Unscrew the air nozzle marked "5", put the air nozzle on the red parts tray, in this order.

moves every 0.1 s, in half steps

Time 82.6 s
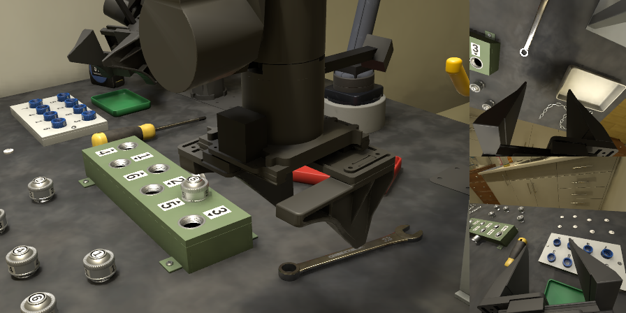C524 R434561498453533418414501551075 L515566360500600502566501425075

hold
L491496496490510508500
L474490488475524520500
L455474492456544535500
L437452505435566553496
L424426522418584568500
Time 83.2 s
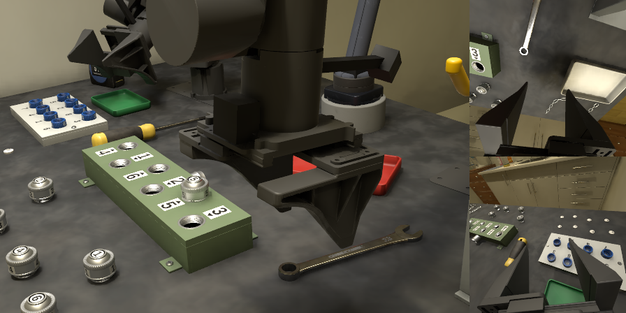C524 R434561498453533418414501551075 L512565362490599491555498417071

L421410537408598576500
L426414548409612567500
L434434555413624546495
L437460557421632515500
L439484558429640485500
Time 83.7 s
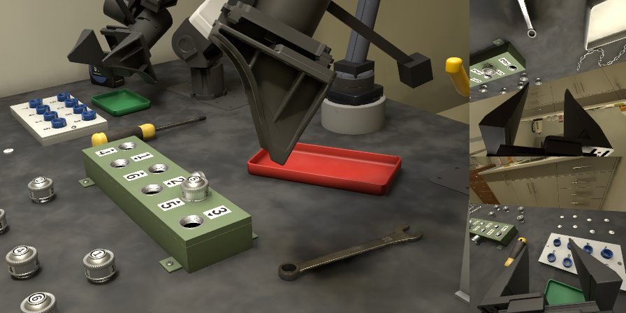C524 R434561498453533418414501551075 L504554374449582473503471404066

L440498559430644464500
L444502561431646455496
L448510569434648450500
L455520580442652446500
L463524586453654441500
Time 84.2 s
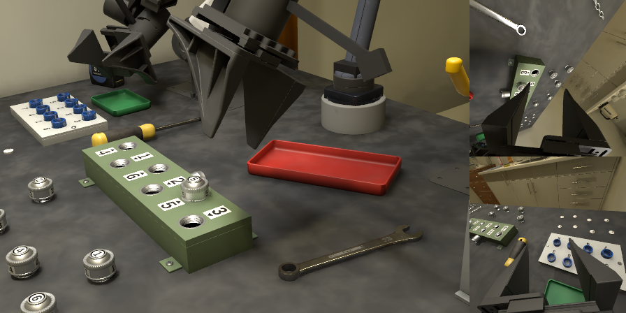C524 R434561498453533418414501551075 L495556386451586485434452442062

L469526585466654435496
L473530582476652430500
L477536580482648424500
L480544575486636422500
L481550566487620425500
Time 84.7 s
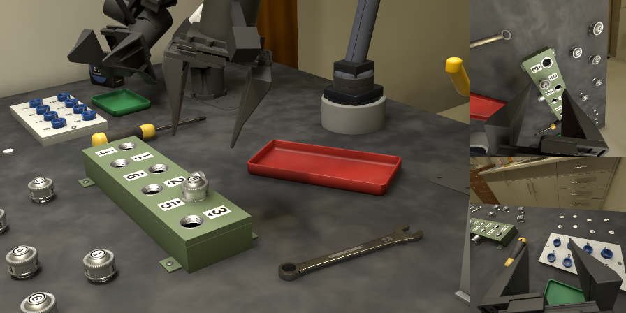C524 R434561498453533418414501551075 L488560398477597499403478511058

L482552557489594436500
L485552545496564452497
L492544531497538467497
L498528518
hold
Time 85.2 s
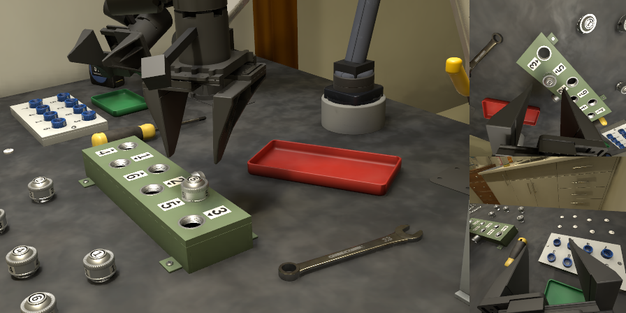C524 R434561498453533418414501551075 L485568404500600500409500541055

hold
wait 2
L494502506
L485506505494508506500
L478514505489512514500
L477534506485516516500
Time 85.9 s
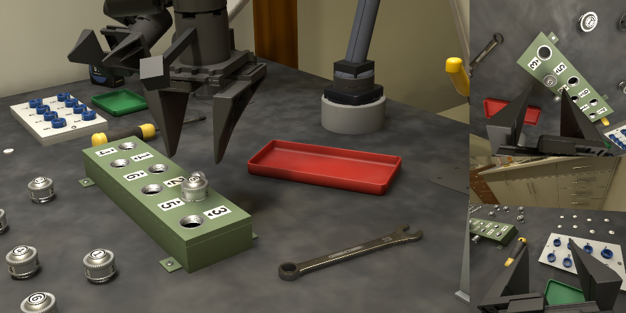C524 R434561498453533418414501551075 L485568404500600500409501542055

L482556510485518516500
L492570509487516508500
L493566507491512503500
L491550503493508503500
L493538500
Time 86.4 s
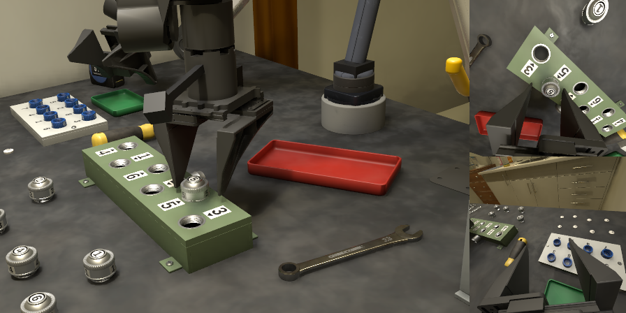C524 R434561498453533418414501551075 L485579406499600495412502547055

L497532501496504499500
hold
hold
hold
L502522501498504496460
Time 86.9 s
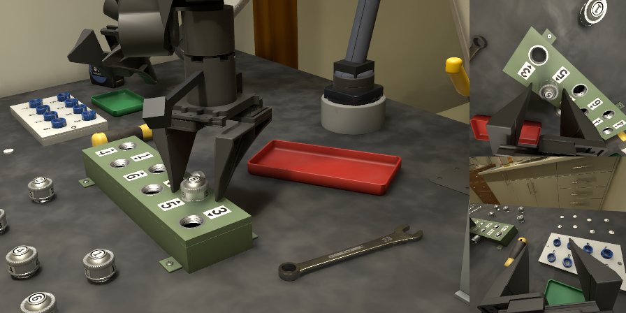C524 R434561498453533418414501551075 L485580406498600494412501547055

L502522501498504496460
L502522501498504496460
L504522501
L506516499498492496500
L507508497498472496500
L510502495498442499500
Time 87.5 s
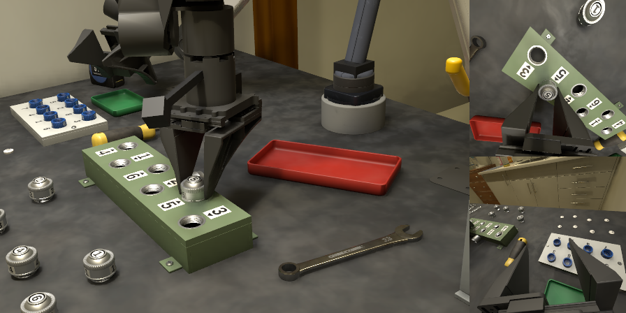C524 R434561498453533418414501551075 L484580406497600494412500547031

L515500495500408500500
L518500495501368503500
L520500494499334504500
L524500496500308507500
L523500501501288510500
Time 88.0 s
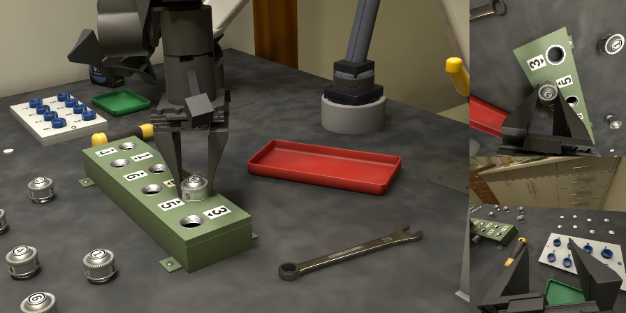C524 R434561498453533418414501551075 L484580405499600493400498490031

L521500504500278512500
L519500508500272512500
L515502510500268512500
L511502512501268510500
L507500512501268510500
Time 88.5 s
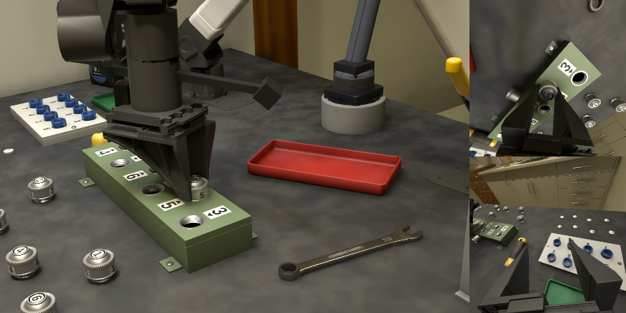C524 R434561498453533418414501551075 L484580405497600494463494407031

L502494511503270514500
L496492509503272514500
L490492508505272515500
L487492506506274516500
L486492503505274518500
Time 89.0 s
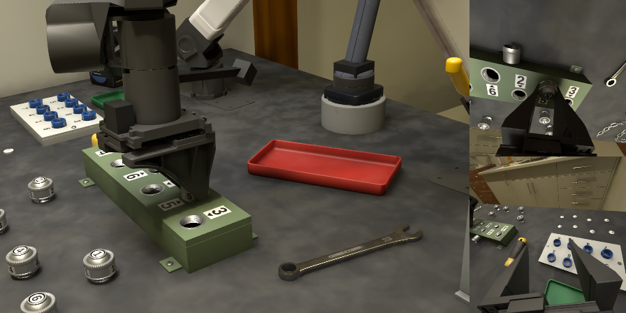C524 R434561498453533418414501551075 L484580405498600493568497426031

L486492500505276518500
L486490496505280518500
L488490497505294518500
L493490500505318518500
L496490502505354515500
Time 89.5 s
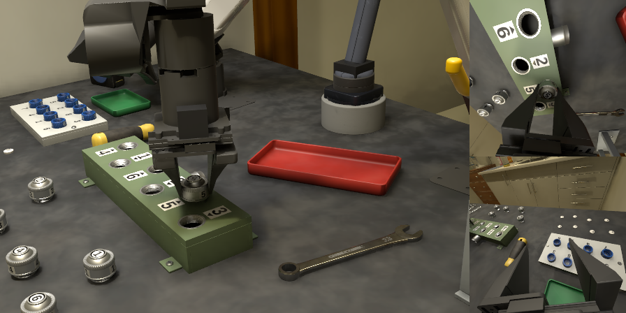C524 R434561498453533418414501551075 L484580405499600492598503521031

L501490506504390512500
L501490506503426509500
L502490504
hold
hold
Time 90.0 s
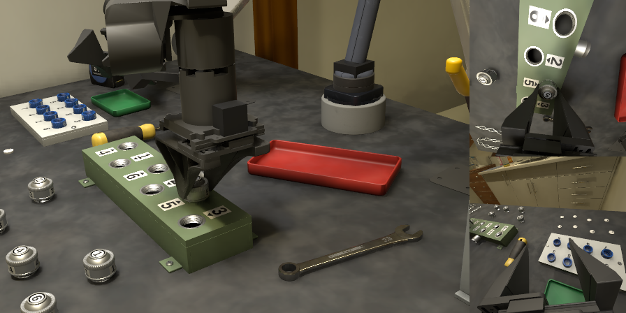C524 R434561498453533418414501551075 L484580406499600493583504556031

L503490502499492504521
hold
hold
hold
L503492502500522500500
L509496504503564495500
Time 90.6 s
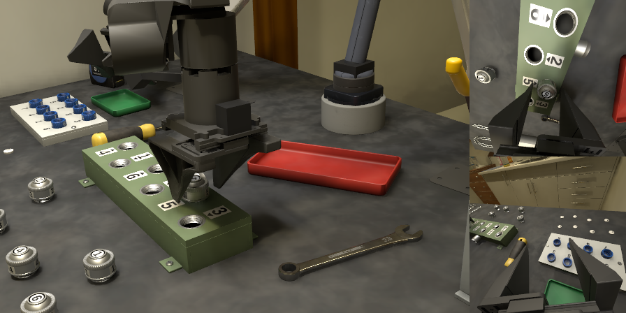C524 R434561498453533418414501551075 L485580406499600493582504557052

L515498503505612489500
L518496502504656486500
L513498499504686486500
L517504496504704483500
L519504493504716483500
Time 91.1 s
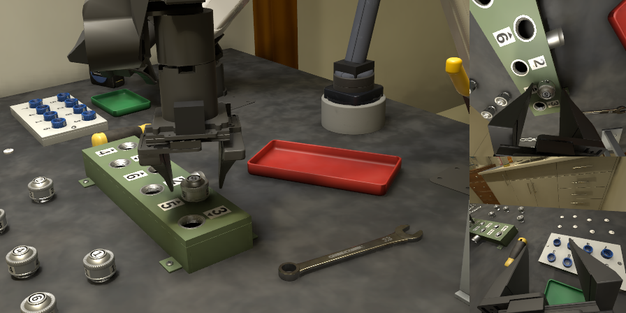C524 R434561498453533418414501551075 L485579406499600494600501498052

L515504491504720483500
L509502489503724485500
L503502495503726485500
L498500496500726486500
L492494495498726489500
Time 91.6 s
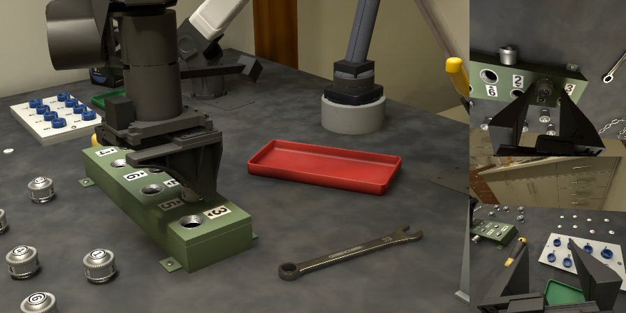C524 R434561498453533418414501551075 L485578405498600494545495411052

L485492493495726492500
L480492494495726492500
L476494496495726492500
L476494501494726491500
L478490505494726494500
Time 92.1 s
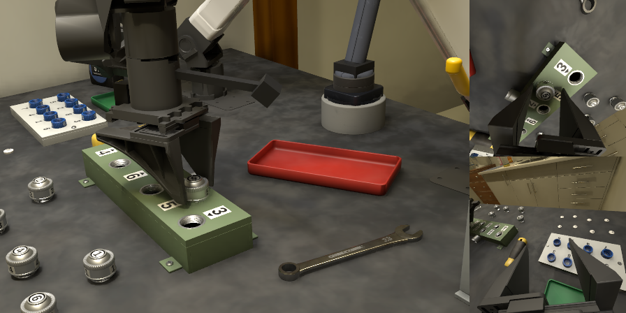C524 R434561498453533418414501551075 L484579405499600494440494420052

L476484511496724495500
L479484510495712497500
L481488507495694497500
L487492506497662498500
L492494505498624499500
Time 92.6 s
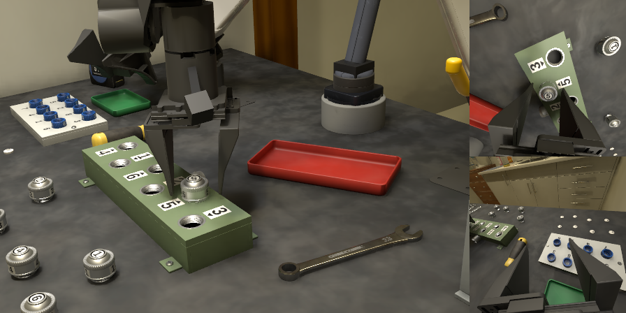C524 R434561498453533418414501551075 L485578405498600494401499510052

L495494504500588500500
hold
hold
hold
hold
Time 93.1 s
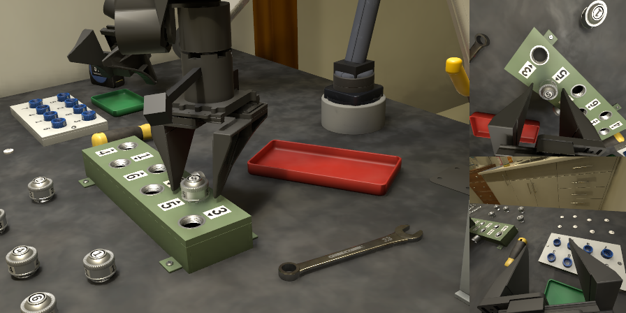C524 R434561498453533418414501551075 L484579405498600494410501544052

L497492501501508506460
L499490502502504504460
L500490500502504504460
L499490502502502504490
L503492499501478506490
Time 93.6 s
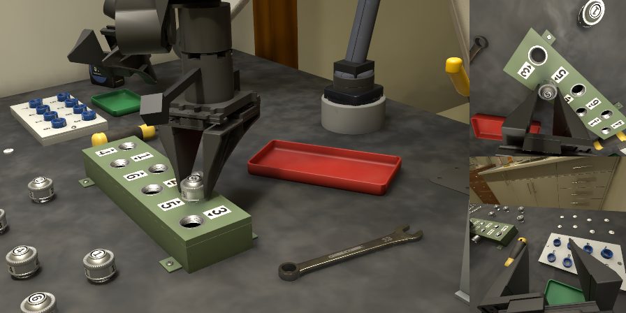C524 R434561498453533418414501551075 L484579405498600494411501546031

L510498499499434504490
L514500500499386504500
L520502499498342506500
L523502498500310507500
L523502501499290509500
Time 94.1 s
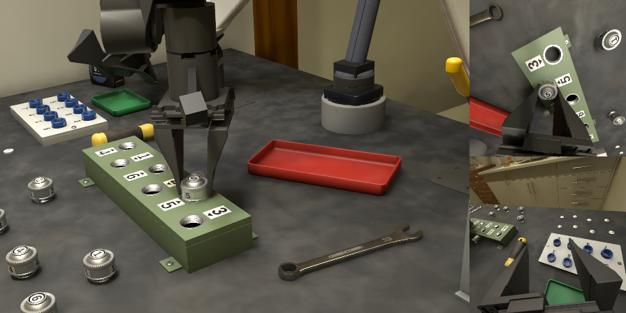C524 R434561498453533418414501551075 L484579405498600494400498497031

L520504506501280510500
L518506509501274510500
L514506511502270511500
L508508513502268511500
L503508514501268513500
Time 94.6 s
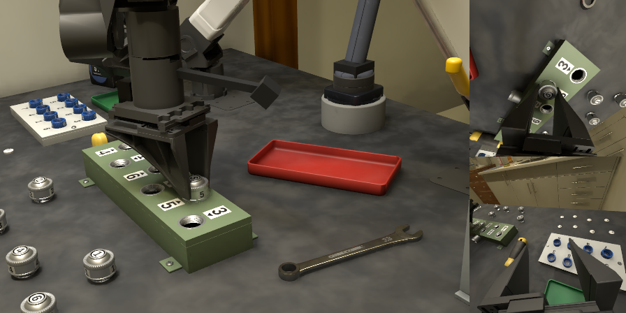C524 R434561498453533418414501551075 L484579405497600494455494411031

L497504512503270514500
L491502511504272517500
L486502510504272517500
L481502507506272516500
L481502504505274518500
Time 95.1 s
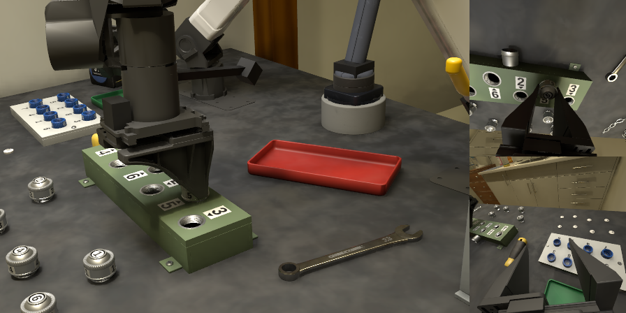C524 R434561498453533418414501551075 L484579405498600493562496421031

L478502500505274518500
L478502497504276519500
L481500497505288518500
L481500500505308518500
L486498503504340517500
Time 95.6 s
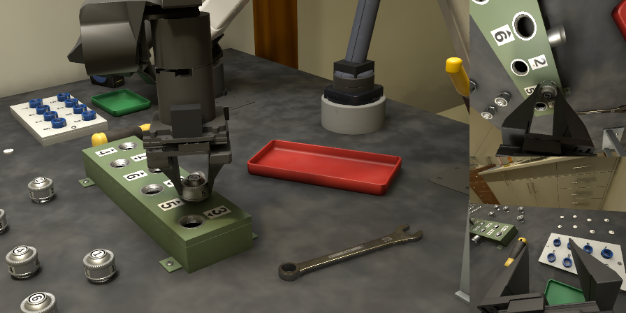C524 R434561498453533418414501551075 L484579406499600492599502516031

L492498505503378514500
L494500506502414511500
L495500504
L495500504500468507500
hold
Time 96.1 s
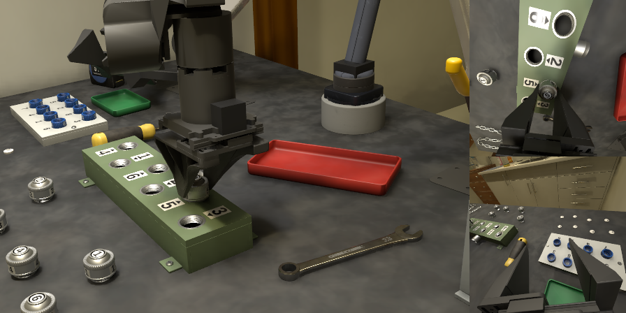C524 R434561498453533418414501551075 L484579406500600494583504556031

hold
L500500500500504500500
hold
hold
hold
L500500500500500500500
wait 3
L500500500500500500521
hold
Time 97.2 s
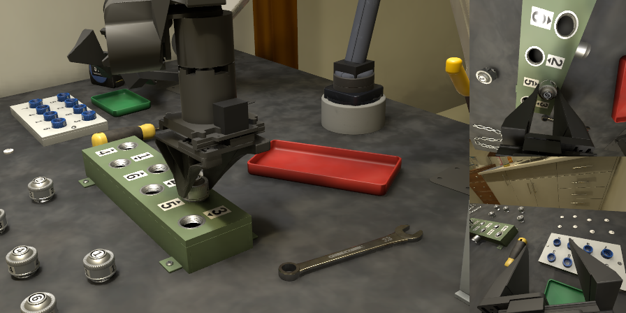C524 R434561498453533418414501551075 L484579406500600494582504557042

hold
hold
L502500501499510502500
L509500504501548498500
L516498505503594492500
L519498503505640489500
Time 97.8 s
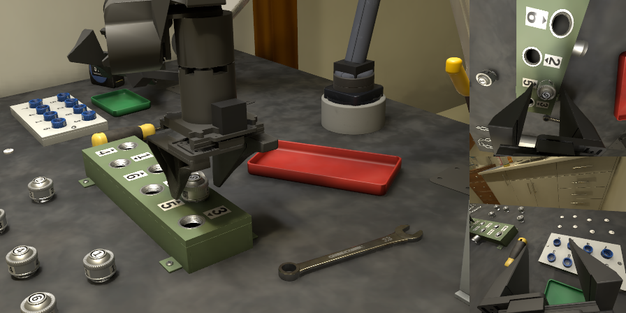C524 R434561498453533418414501551075 L485579406500600494586503550052

L519496500504674486500
L515498495504696486500
L518500495503710485500
L517502492503718485500
L513502492503722485500
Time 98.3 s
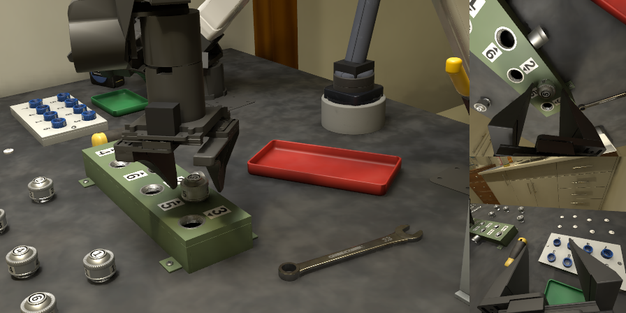C524 R434561498453533418414501551075 L485578406499600494594499465052

L505502492503724485500
L500502493500726486500
L493498493498726489500
L488494492495726492500
L483492494495726492500
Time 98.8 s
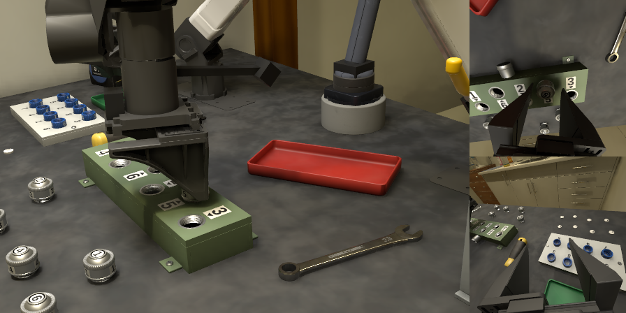C524 R434561498453533418414501551075 L485578405498600494512494401052

L477492495495726492500
L475492498493726493500
L476492504493726493500
L477486506494724494500
L475482510495718497500
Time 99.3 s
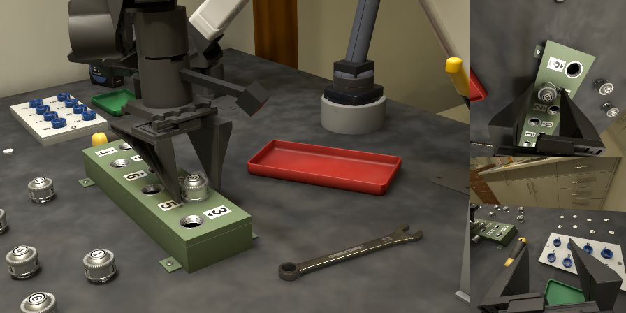C524 R434561498453533418414501551075 L485579405499600494416496446052

L477484506497700498500
L483490504497676498500
L491494503497640498500
L495496504498604499500
L495494504
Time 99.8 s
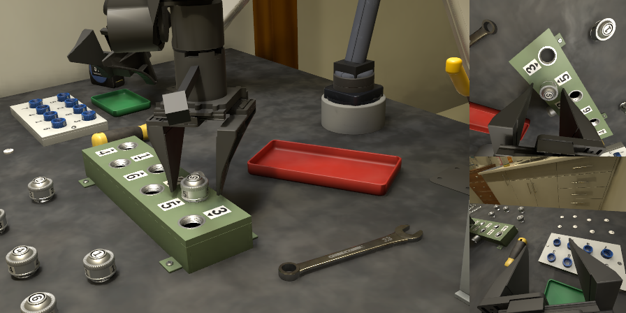C524 R434561498453533418414501551075 L485578405499600494405500530052

L495492504501544503500
hold
hold
L497490501501508506460
L497492501501504506460
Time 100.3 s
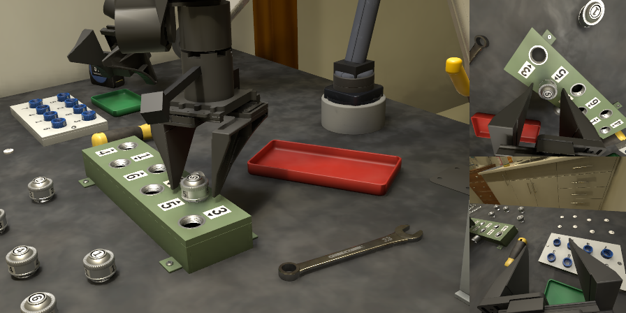C524 R434561498453533418414501551075 L484579405498600494411501546050

L498490499501504506460
L498490499502502504469
L498492499501492506500
L498498499500452507500
L501502498499406509500
L511504498499358509500
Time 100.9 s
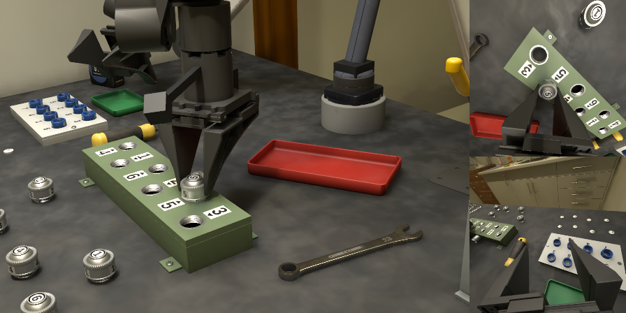C524 R434561498453533418414501551075 L484579405497600494408500540031

L519504496500320507500
L521504497500296507500
L521506501501284510500
L518506505501276510500
L516508508501270510500
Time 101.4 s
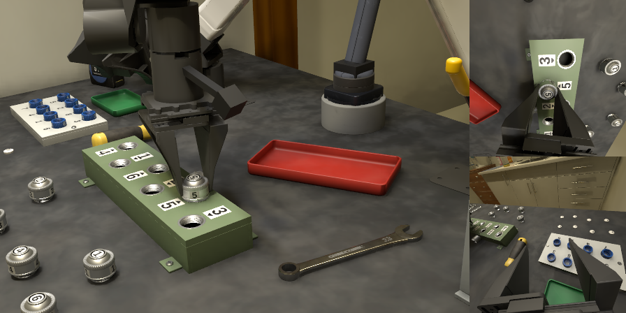C524 R434561498453533418414501551075 L484579405498600493410495456031

L511510509502268511500
L507510512502268511500
L500506512503270514500
L493504510504272517500
L489504510505272515500
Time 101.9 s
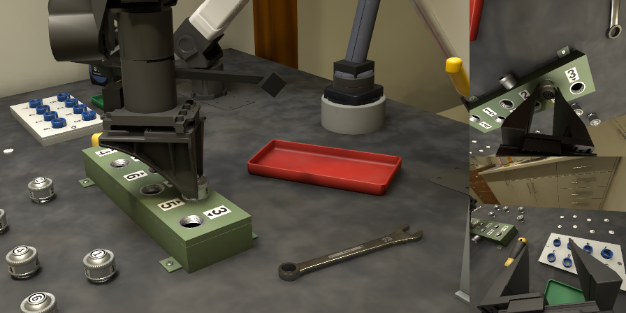C524 R434561498453533418414501551075 L484579405496600494501494400031

L484504506505272515500
L483504504506272516500
L480502501505274518500
L481502497505276518500
L482502495505282518500
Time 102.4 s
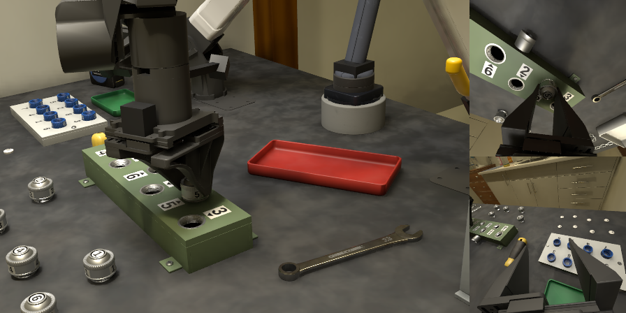C524 R434561498453533418414501551075 L484579405498600493590499457031

L483500496505300518500
L486498500504324517500
L491498503503360514500
L497498505502398511500
hold
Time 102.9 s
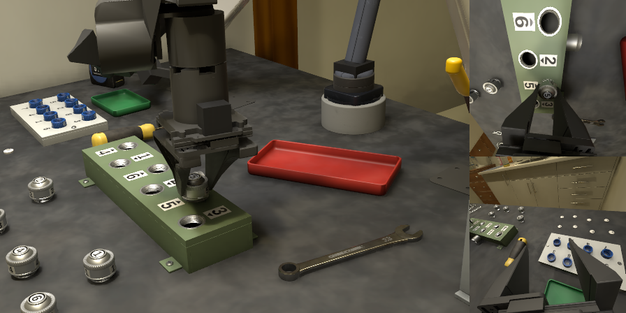C524 R434561498453533418414501551075 L484579406499600493590503543031

L496498502500460507500
hold
hold
L500500500500502500500
hold
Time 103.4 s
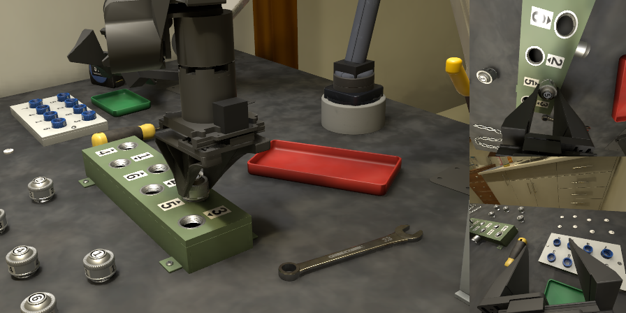C524 R434561498453533418414501551075 L484579406500600494582504557031

hold
hold
L500500500500504500521
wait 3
L502500501499506502500
L508498503501538498500
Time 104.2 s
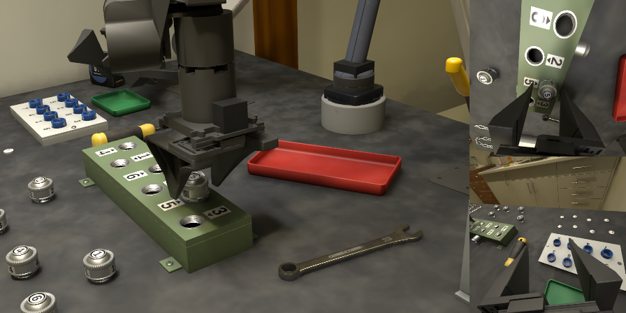C524 R434561498453533418414501551075 L484579406500600494583504556052

L516498505503582492500
L519496503504628491500
L519494500503666488500
L514496497504690486500
L516500494503706485500
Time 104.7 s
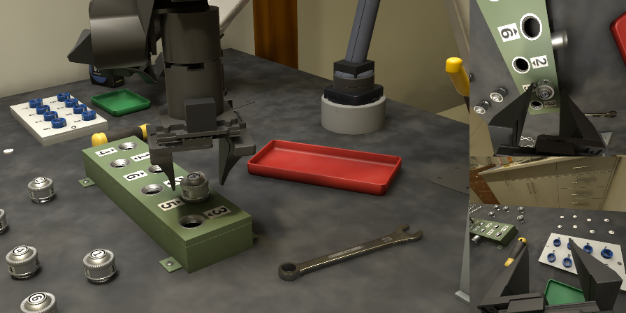C524 R434561498453533418414501551075 L485578406499600494600502509052

L517502492504716483500
L514504493501720484500
L508502491501724484500
L502502494500726486500
L495498492499726487500
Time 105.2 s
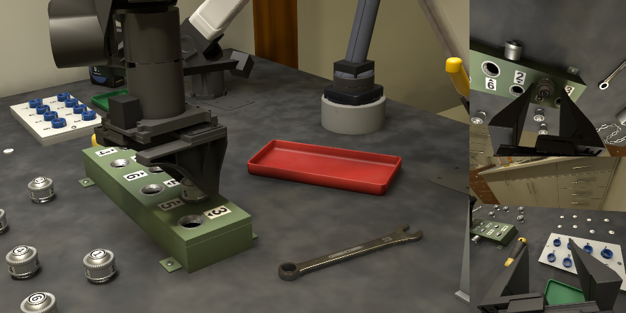C524 R434561498453533418414501551075 L485578405498600494556496418052

L489492491497726491500
L484492492495724492500
L478492493494724491500
L475492498493724493500
L477492502493724493500
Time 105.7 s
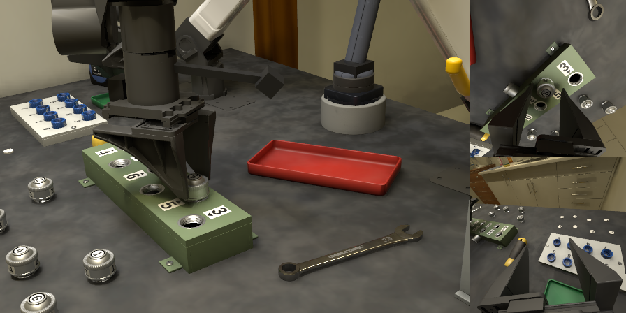C524 R434561498453533418414501551075 L484578405497600494451494413052

L478488507494724494500
L476482508495720497500
L476484508497704498500
L482488505497684498500
L491494503497648498500
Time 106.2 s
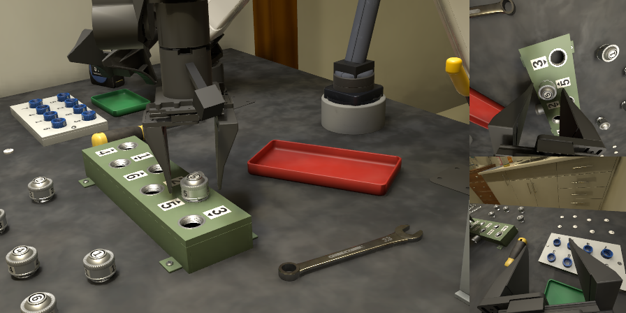C524 R434561498453533418414501551075 L484577405498600494400498500052

L495496504498612499500
L495496504500576500500
hold
hold
L494492501
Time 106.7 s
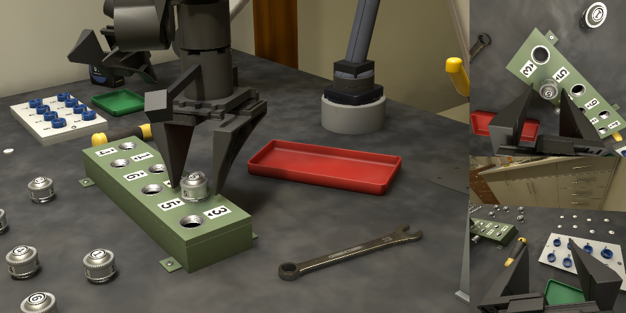C524 R434561498453533418414501551075 L484578405499600494410501544052

hold
L500490500501506506460
L500490500501504506460
L498490499501502506460
hold
L500490500501496506500
L506494499499460504500
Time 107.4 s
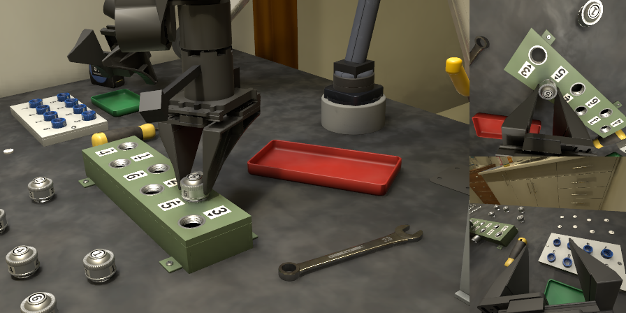C524 R434561498453533418414501551075 L484578405498600494412501547031

L514496497498414503500
L518496498499366504500
L524494496499326504500
L523492498498300506500
L523490501499284509500
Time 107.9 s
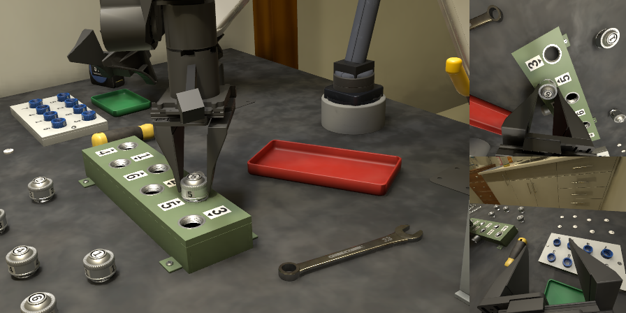C524 R434561498453533418414501551075 L484578405499600494400499499031

L520488506498276511500
L518488509500272512500
L512486510498270513500
L507484512498270513500
L501474513500270514500
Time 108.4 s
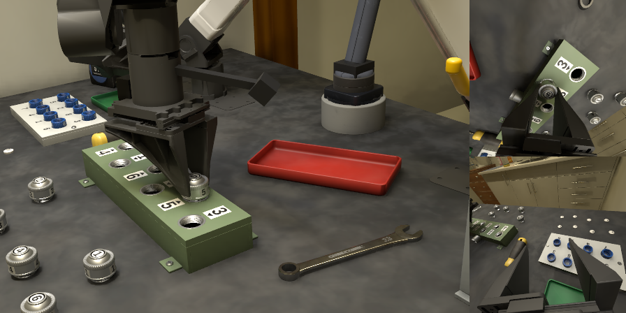C524 R434561498453533418414501551075 L485578405499600495454495412031

L495464511501272517500
L489464510502272518500
L486470507502274518500
L481472504501274520500
L478472500500274522500
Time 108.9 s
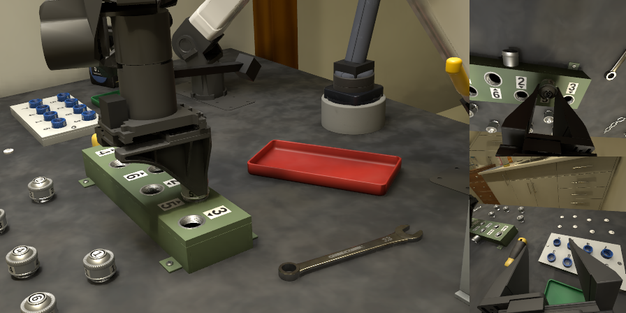C524 R434561498453533418414501551075 L484578405500600494560495420031

L479470499502276523500
L480470494502280523500
L481468497502296523500
L484468499500318522500
L489468502500354519500
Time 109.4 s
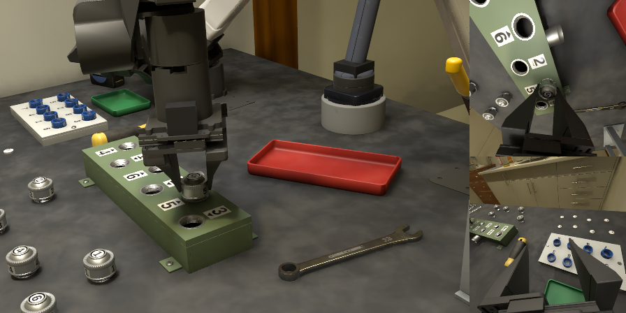C524 R434561498453533418414501551075 L484578405501600493599500513031

L495468504501390517500
L496468502500426514500
hold
hold
L496484499498486506500
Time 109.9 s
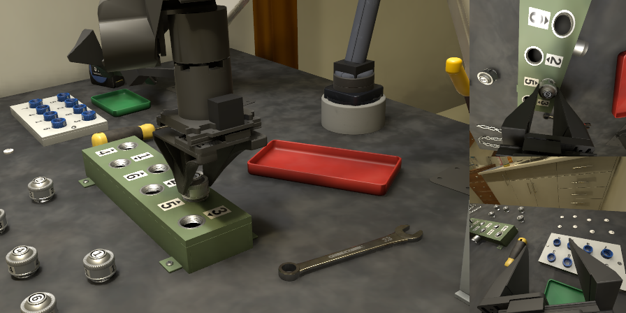C524 R434561498453533418414501551075 L484578406502600494583502555031

L494496498499494502521
L493500496
hold
hold
L494498498499506502500
L496498499501542503500
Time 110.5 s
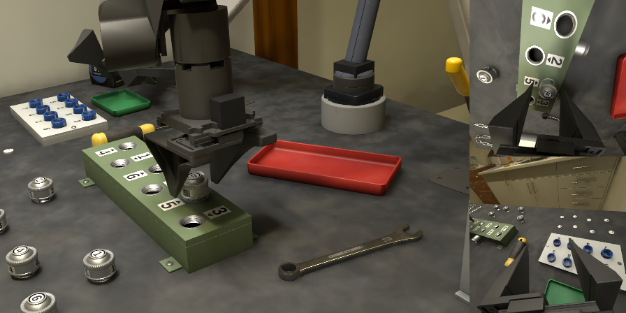C524 R434561498453533418414501551075 L484578406502600494582502557052

L501500503503586502500
L511498502504632498500
L516498498505670492500
L515500495505694489500
L518504495504708486500
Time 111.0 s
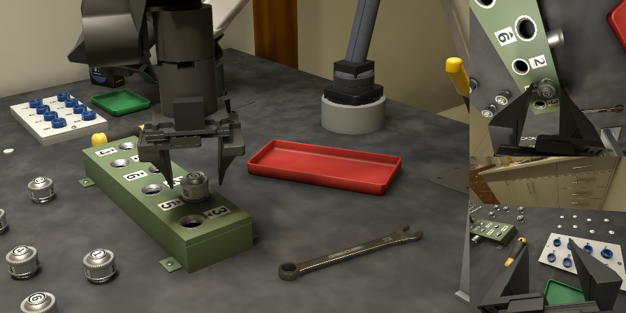C524 R434561498453533418414501551075 L485577406499600493600501498052

L518504495504716483500
L514504493504722483500
L507502493503724485500
L499500494503726485500
L494496494499726487500
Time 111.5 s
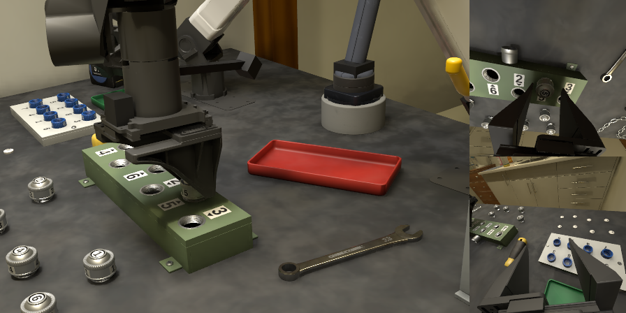C524 R434561498453533418414501551075 L485577405498600494545495411052

L488492492497726491500
L484492495495724492500
L479494496495724492500
L477494499495724492500
L477492502494724491500
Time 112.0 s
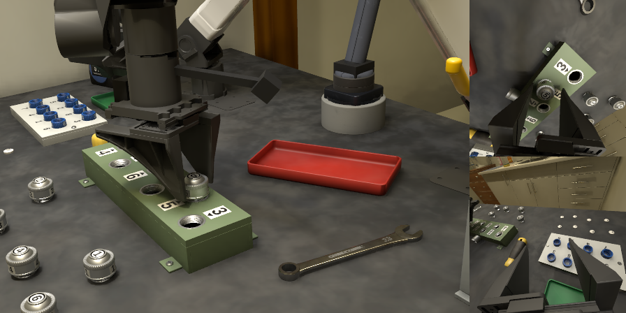C524 R434561498453533418414501551075 L484578405499600494440494420052

L475486505494724494500
L473482509495720497500
L477484509497704498500
L484488506497682498500
L491492503498644499500
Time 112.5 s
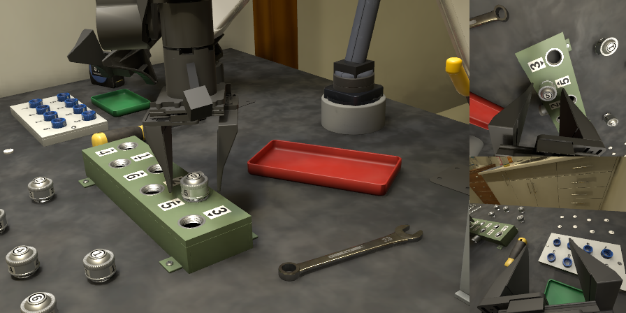C524 R434561498453533418414501551075 L484577404498600494400499510052

L495494504500608500500
L495494504
L495494504501546503500
L493492503
hold
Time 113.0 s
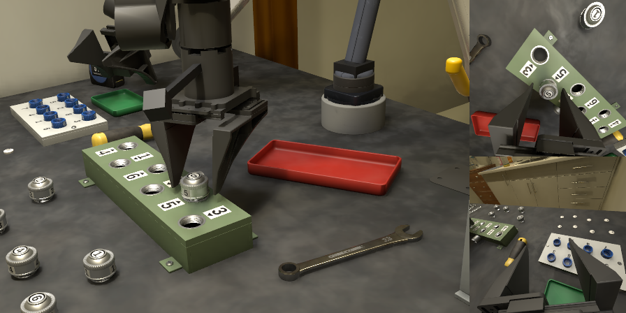C524 R434561498453533418414501551075 L484578405498600494411501545052

L496490499502508504460
L497490501502504504460
L498490499502502504460
L498490499502502504469
L500492500502494504500
L506496502502456504500
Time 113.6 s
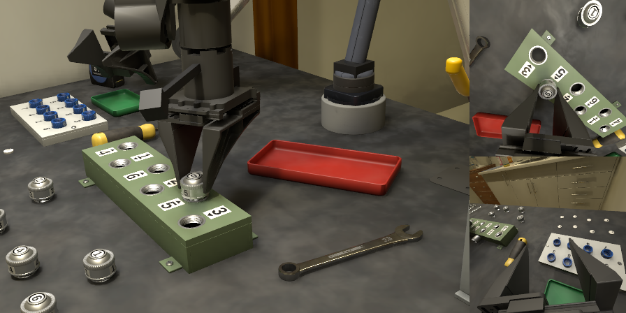C524 R434561498453533418414501551075 L484578405498600494411501546031

L514500504503410502500
L518498505503362502500
L524496504503324502500
L523494505502298504500
L523492508503284507500
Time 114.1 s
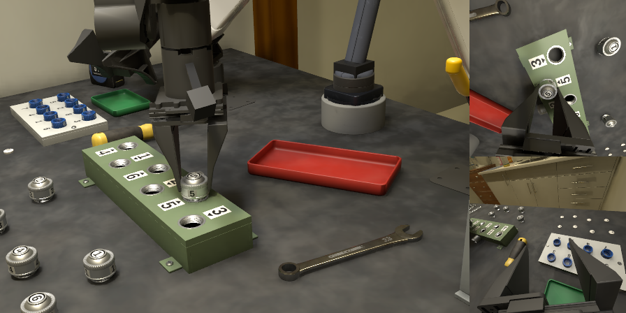C524 R434561498453533418414501551075 L484578405499600494401498487031

L520490513502276508500
L516490515502272508500
L511488517501270510500
L505484518501270510500
L498472518503272514500
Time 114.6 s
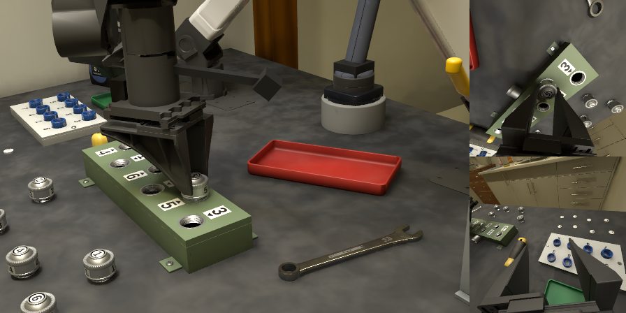C524 R434561498453533418414501551075 L485578405499600495467495406031

L492462516504272517500
L489464514504272517500
L483468511504274517500
L480470509505274518500
L478470505504274519500
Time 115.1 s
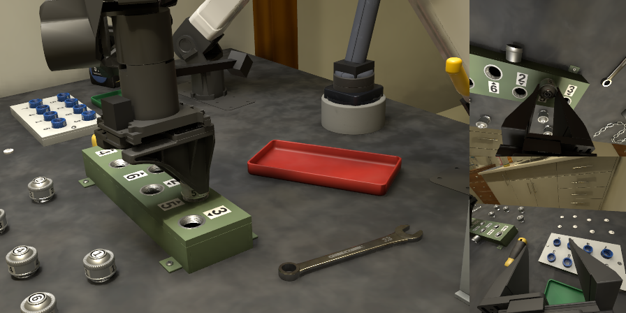C524 R434561498453533418414501551075 L484578406500600495570496428031

L477468502503274521500
L479468499503280521500
L480468501503298521500
L485468505501320520500
L490468508502356518500
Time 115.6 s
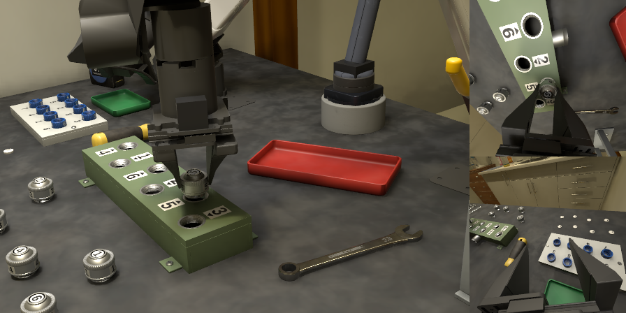C524 R434561498453533418414501551075 L484576406500600494597502523031

L496474507503394514500
L496486507503428509500
hold
hold
hold
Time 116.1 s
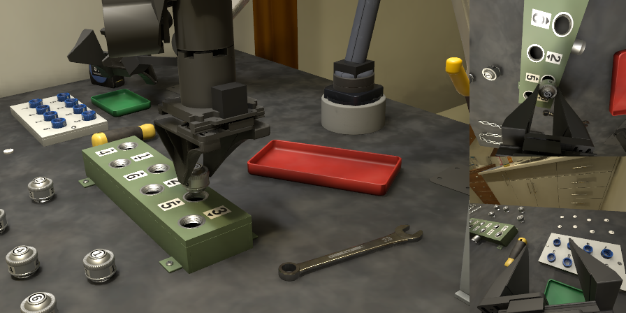C524 R434561498453533418414501551075 L484575406500600494583504556031

L490482512500502519500
L490474520498516532500
L502460537497528553500
L517446554495536571500
L542440575494544582500
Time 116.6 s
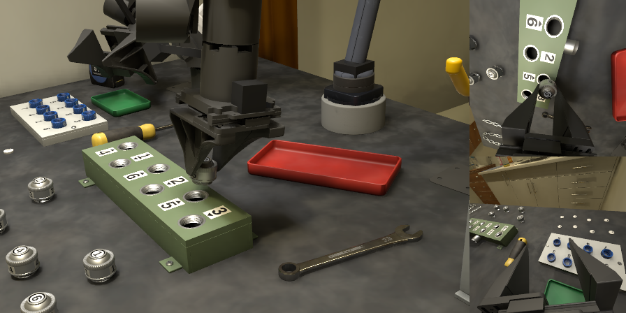C524 R434561498453533418414501551075 L488573409485599493584517551031

L567446588494550582500
L592466600494560568500
L612490603492568542500
L618514593488570504500
L616530582484570470500
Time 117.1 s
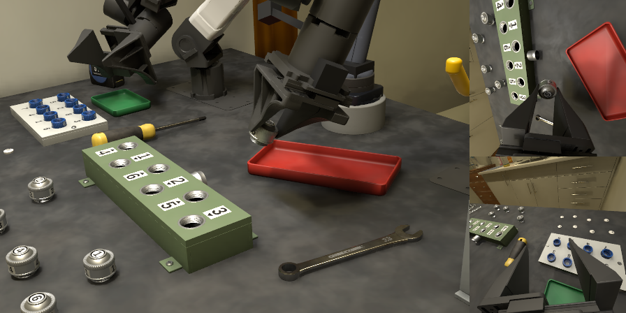C524 R434561498453533418414501551075 L506569424457590499587542524031

L608536572479566448500
L605542566476560434500
L593544563477548433500
L576542556479536441500
L563542543481524452500
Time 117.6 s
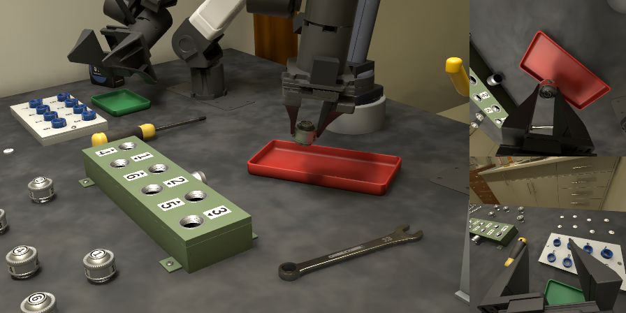C524 R434561498453533418414501551075 L519576436485599499599515492031

L554540528483514463500
L536528514487506475500
hold
L506504502
hold
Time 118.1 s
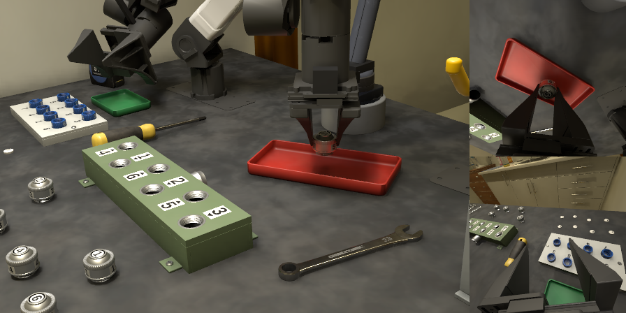C524 R434561498453533418414501551075 L525581439499600494599501487031

L497502501
L494518501498498503500
L492534502498498506500
L493544500
L498552499499500504500
L504550498499500502500
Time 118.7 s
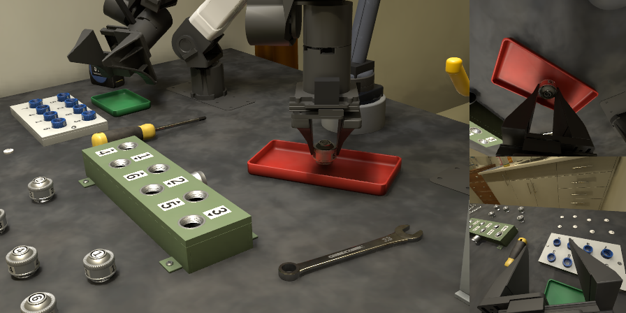C524 R434561498453533418414501551075 L525585439498600494599502487031

L503542499498500499500
L500532500
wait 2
L500512500
L500502500500500500516
L500498500
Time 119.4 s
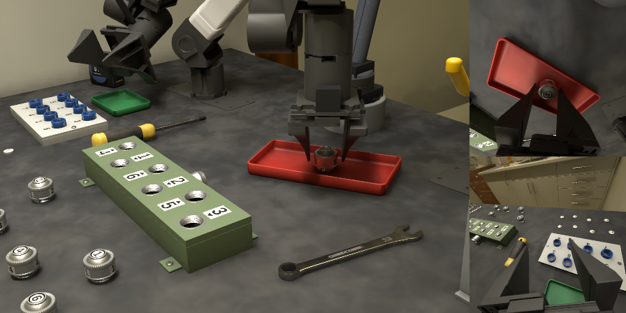C524 R434561498453533418414501551075 L526587439497600494599502487047

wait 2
L503494499
L504476498
L505450496502500501506
L493414496506498516500
L476378496515496536516
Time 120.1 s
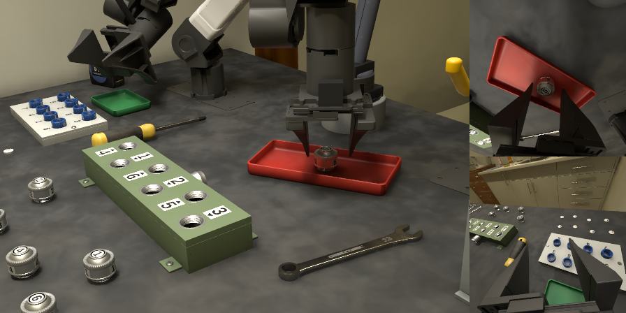C524 R434561498453533418414501551075 L526583438497600495599502488062

L459368493523494560500
L453374484528490578509
L459390476529488583500
L465410473529486581503
L479440474524488566500
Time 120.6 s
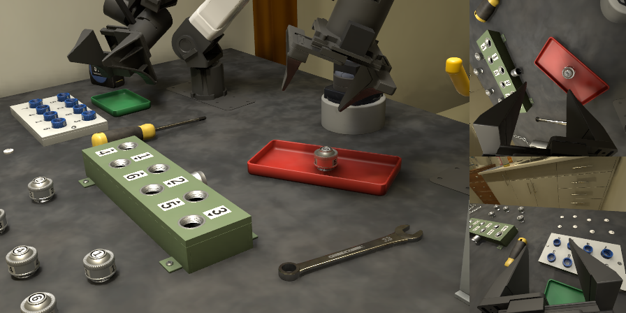C524 R434561498453533418414501551075 L520563434457590506590544499075

L485458479518492550500
L487472487512496534500
hold
hold
L495500504
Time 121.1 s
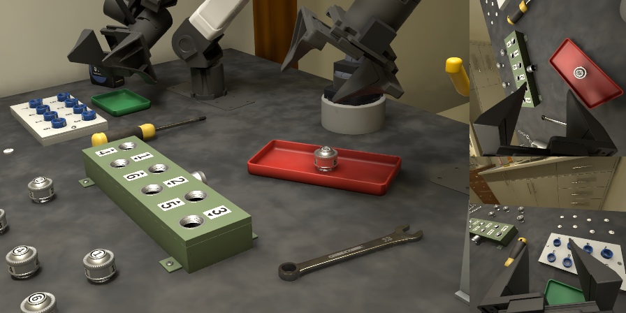C524 R434561498453533418414501551075 L518558432442581508581558505075

hold
hold
hold
hold
hold
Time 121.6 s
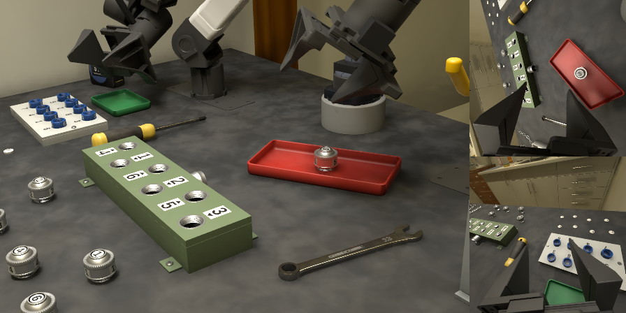C524 R434561498453533418414501551075 L518558432441581508581558505075

hold
hold
hold
hold
hold
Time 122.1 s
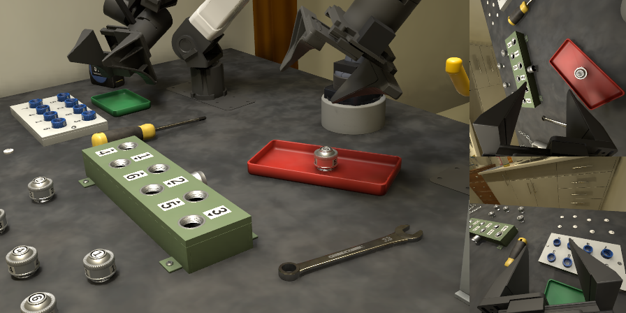C524 R434561498453533418414501551075 L518558432441581508581558505075

done
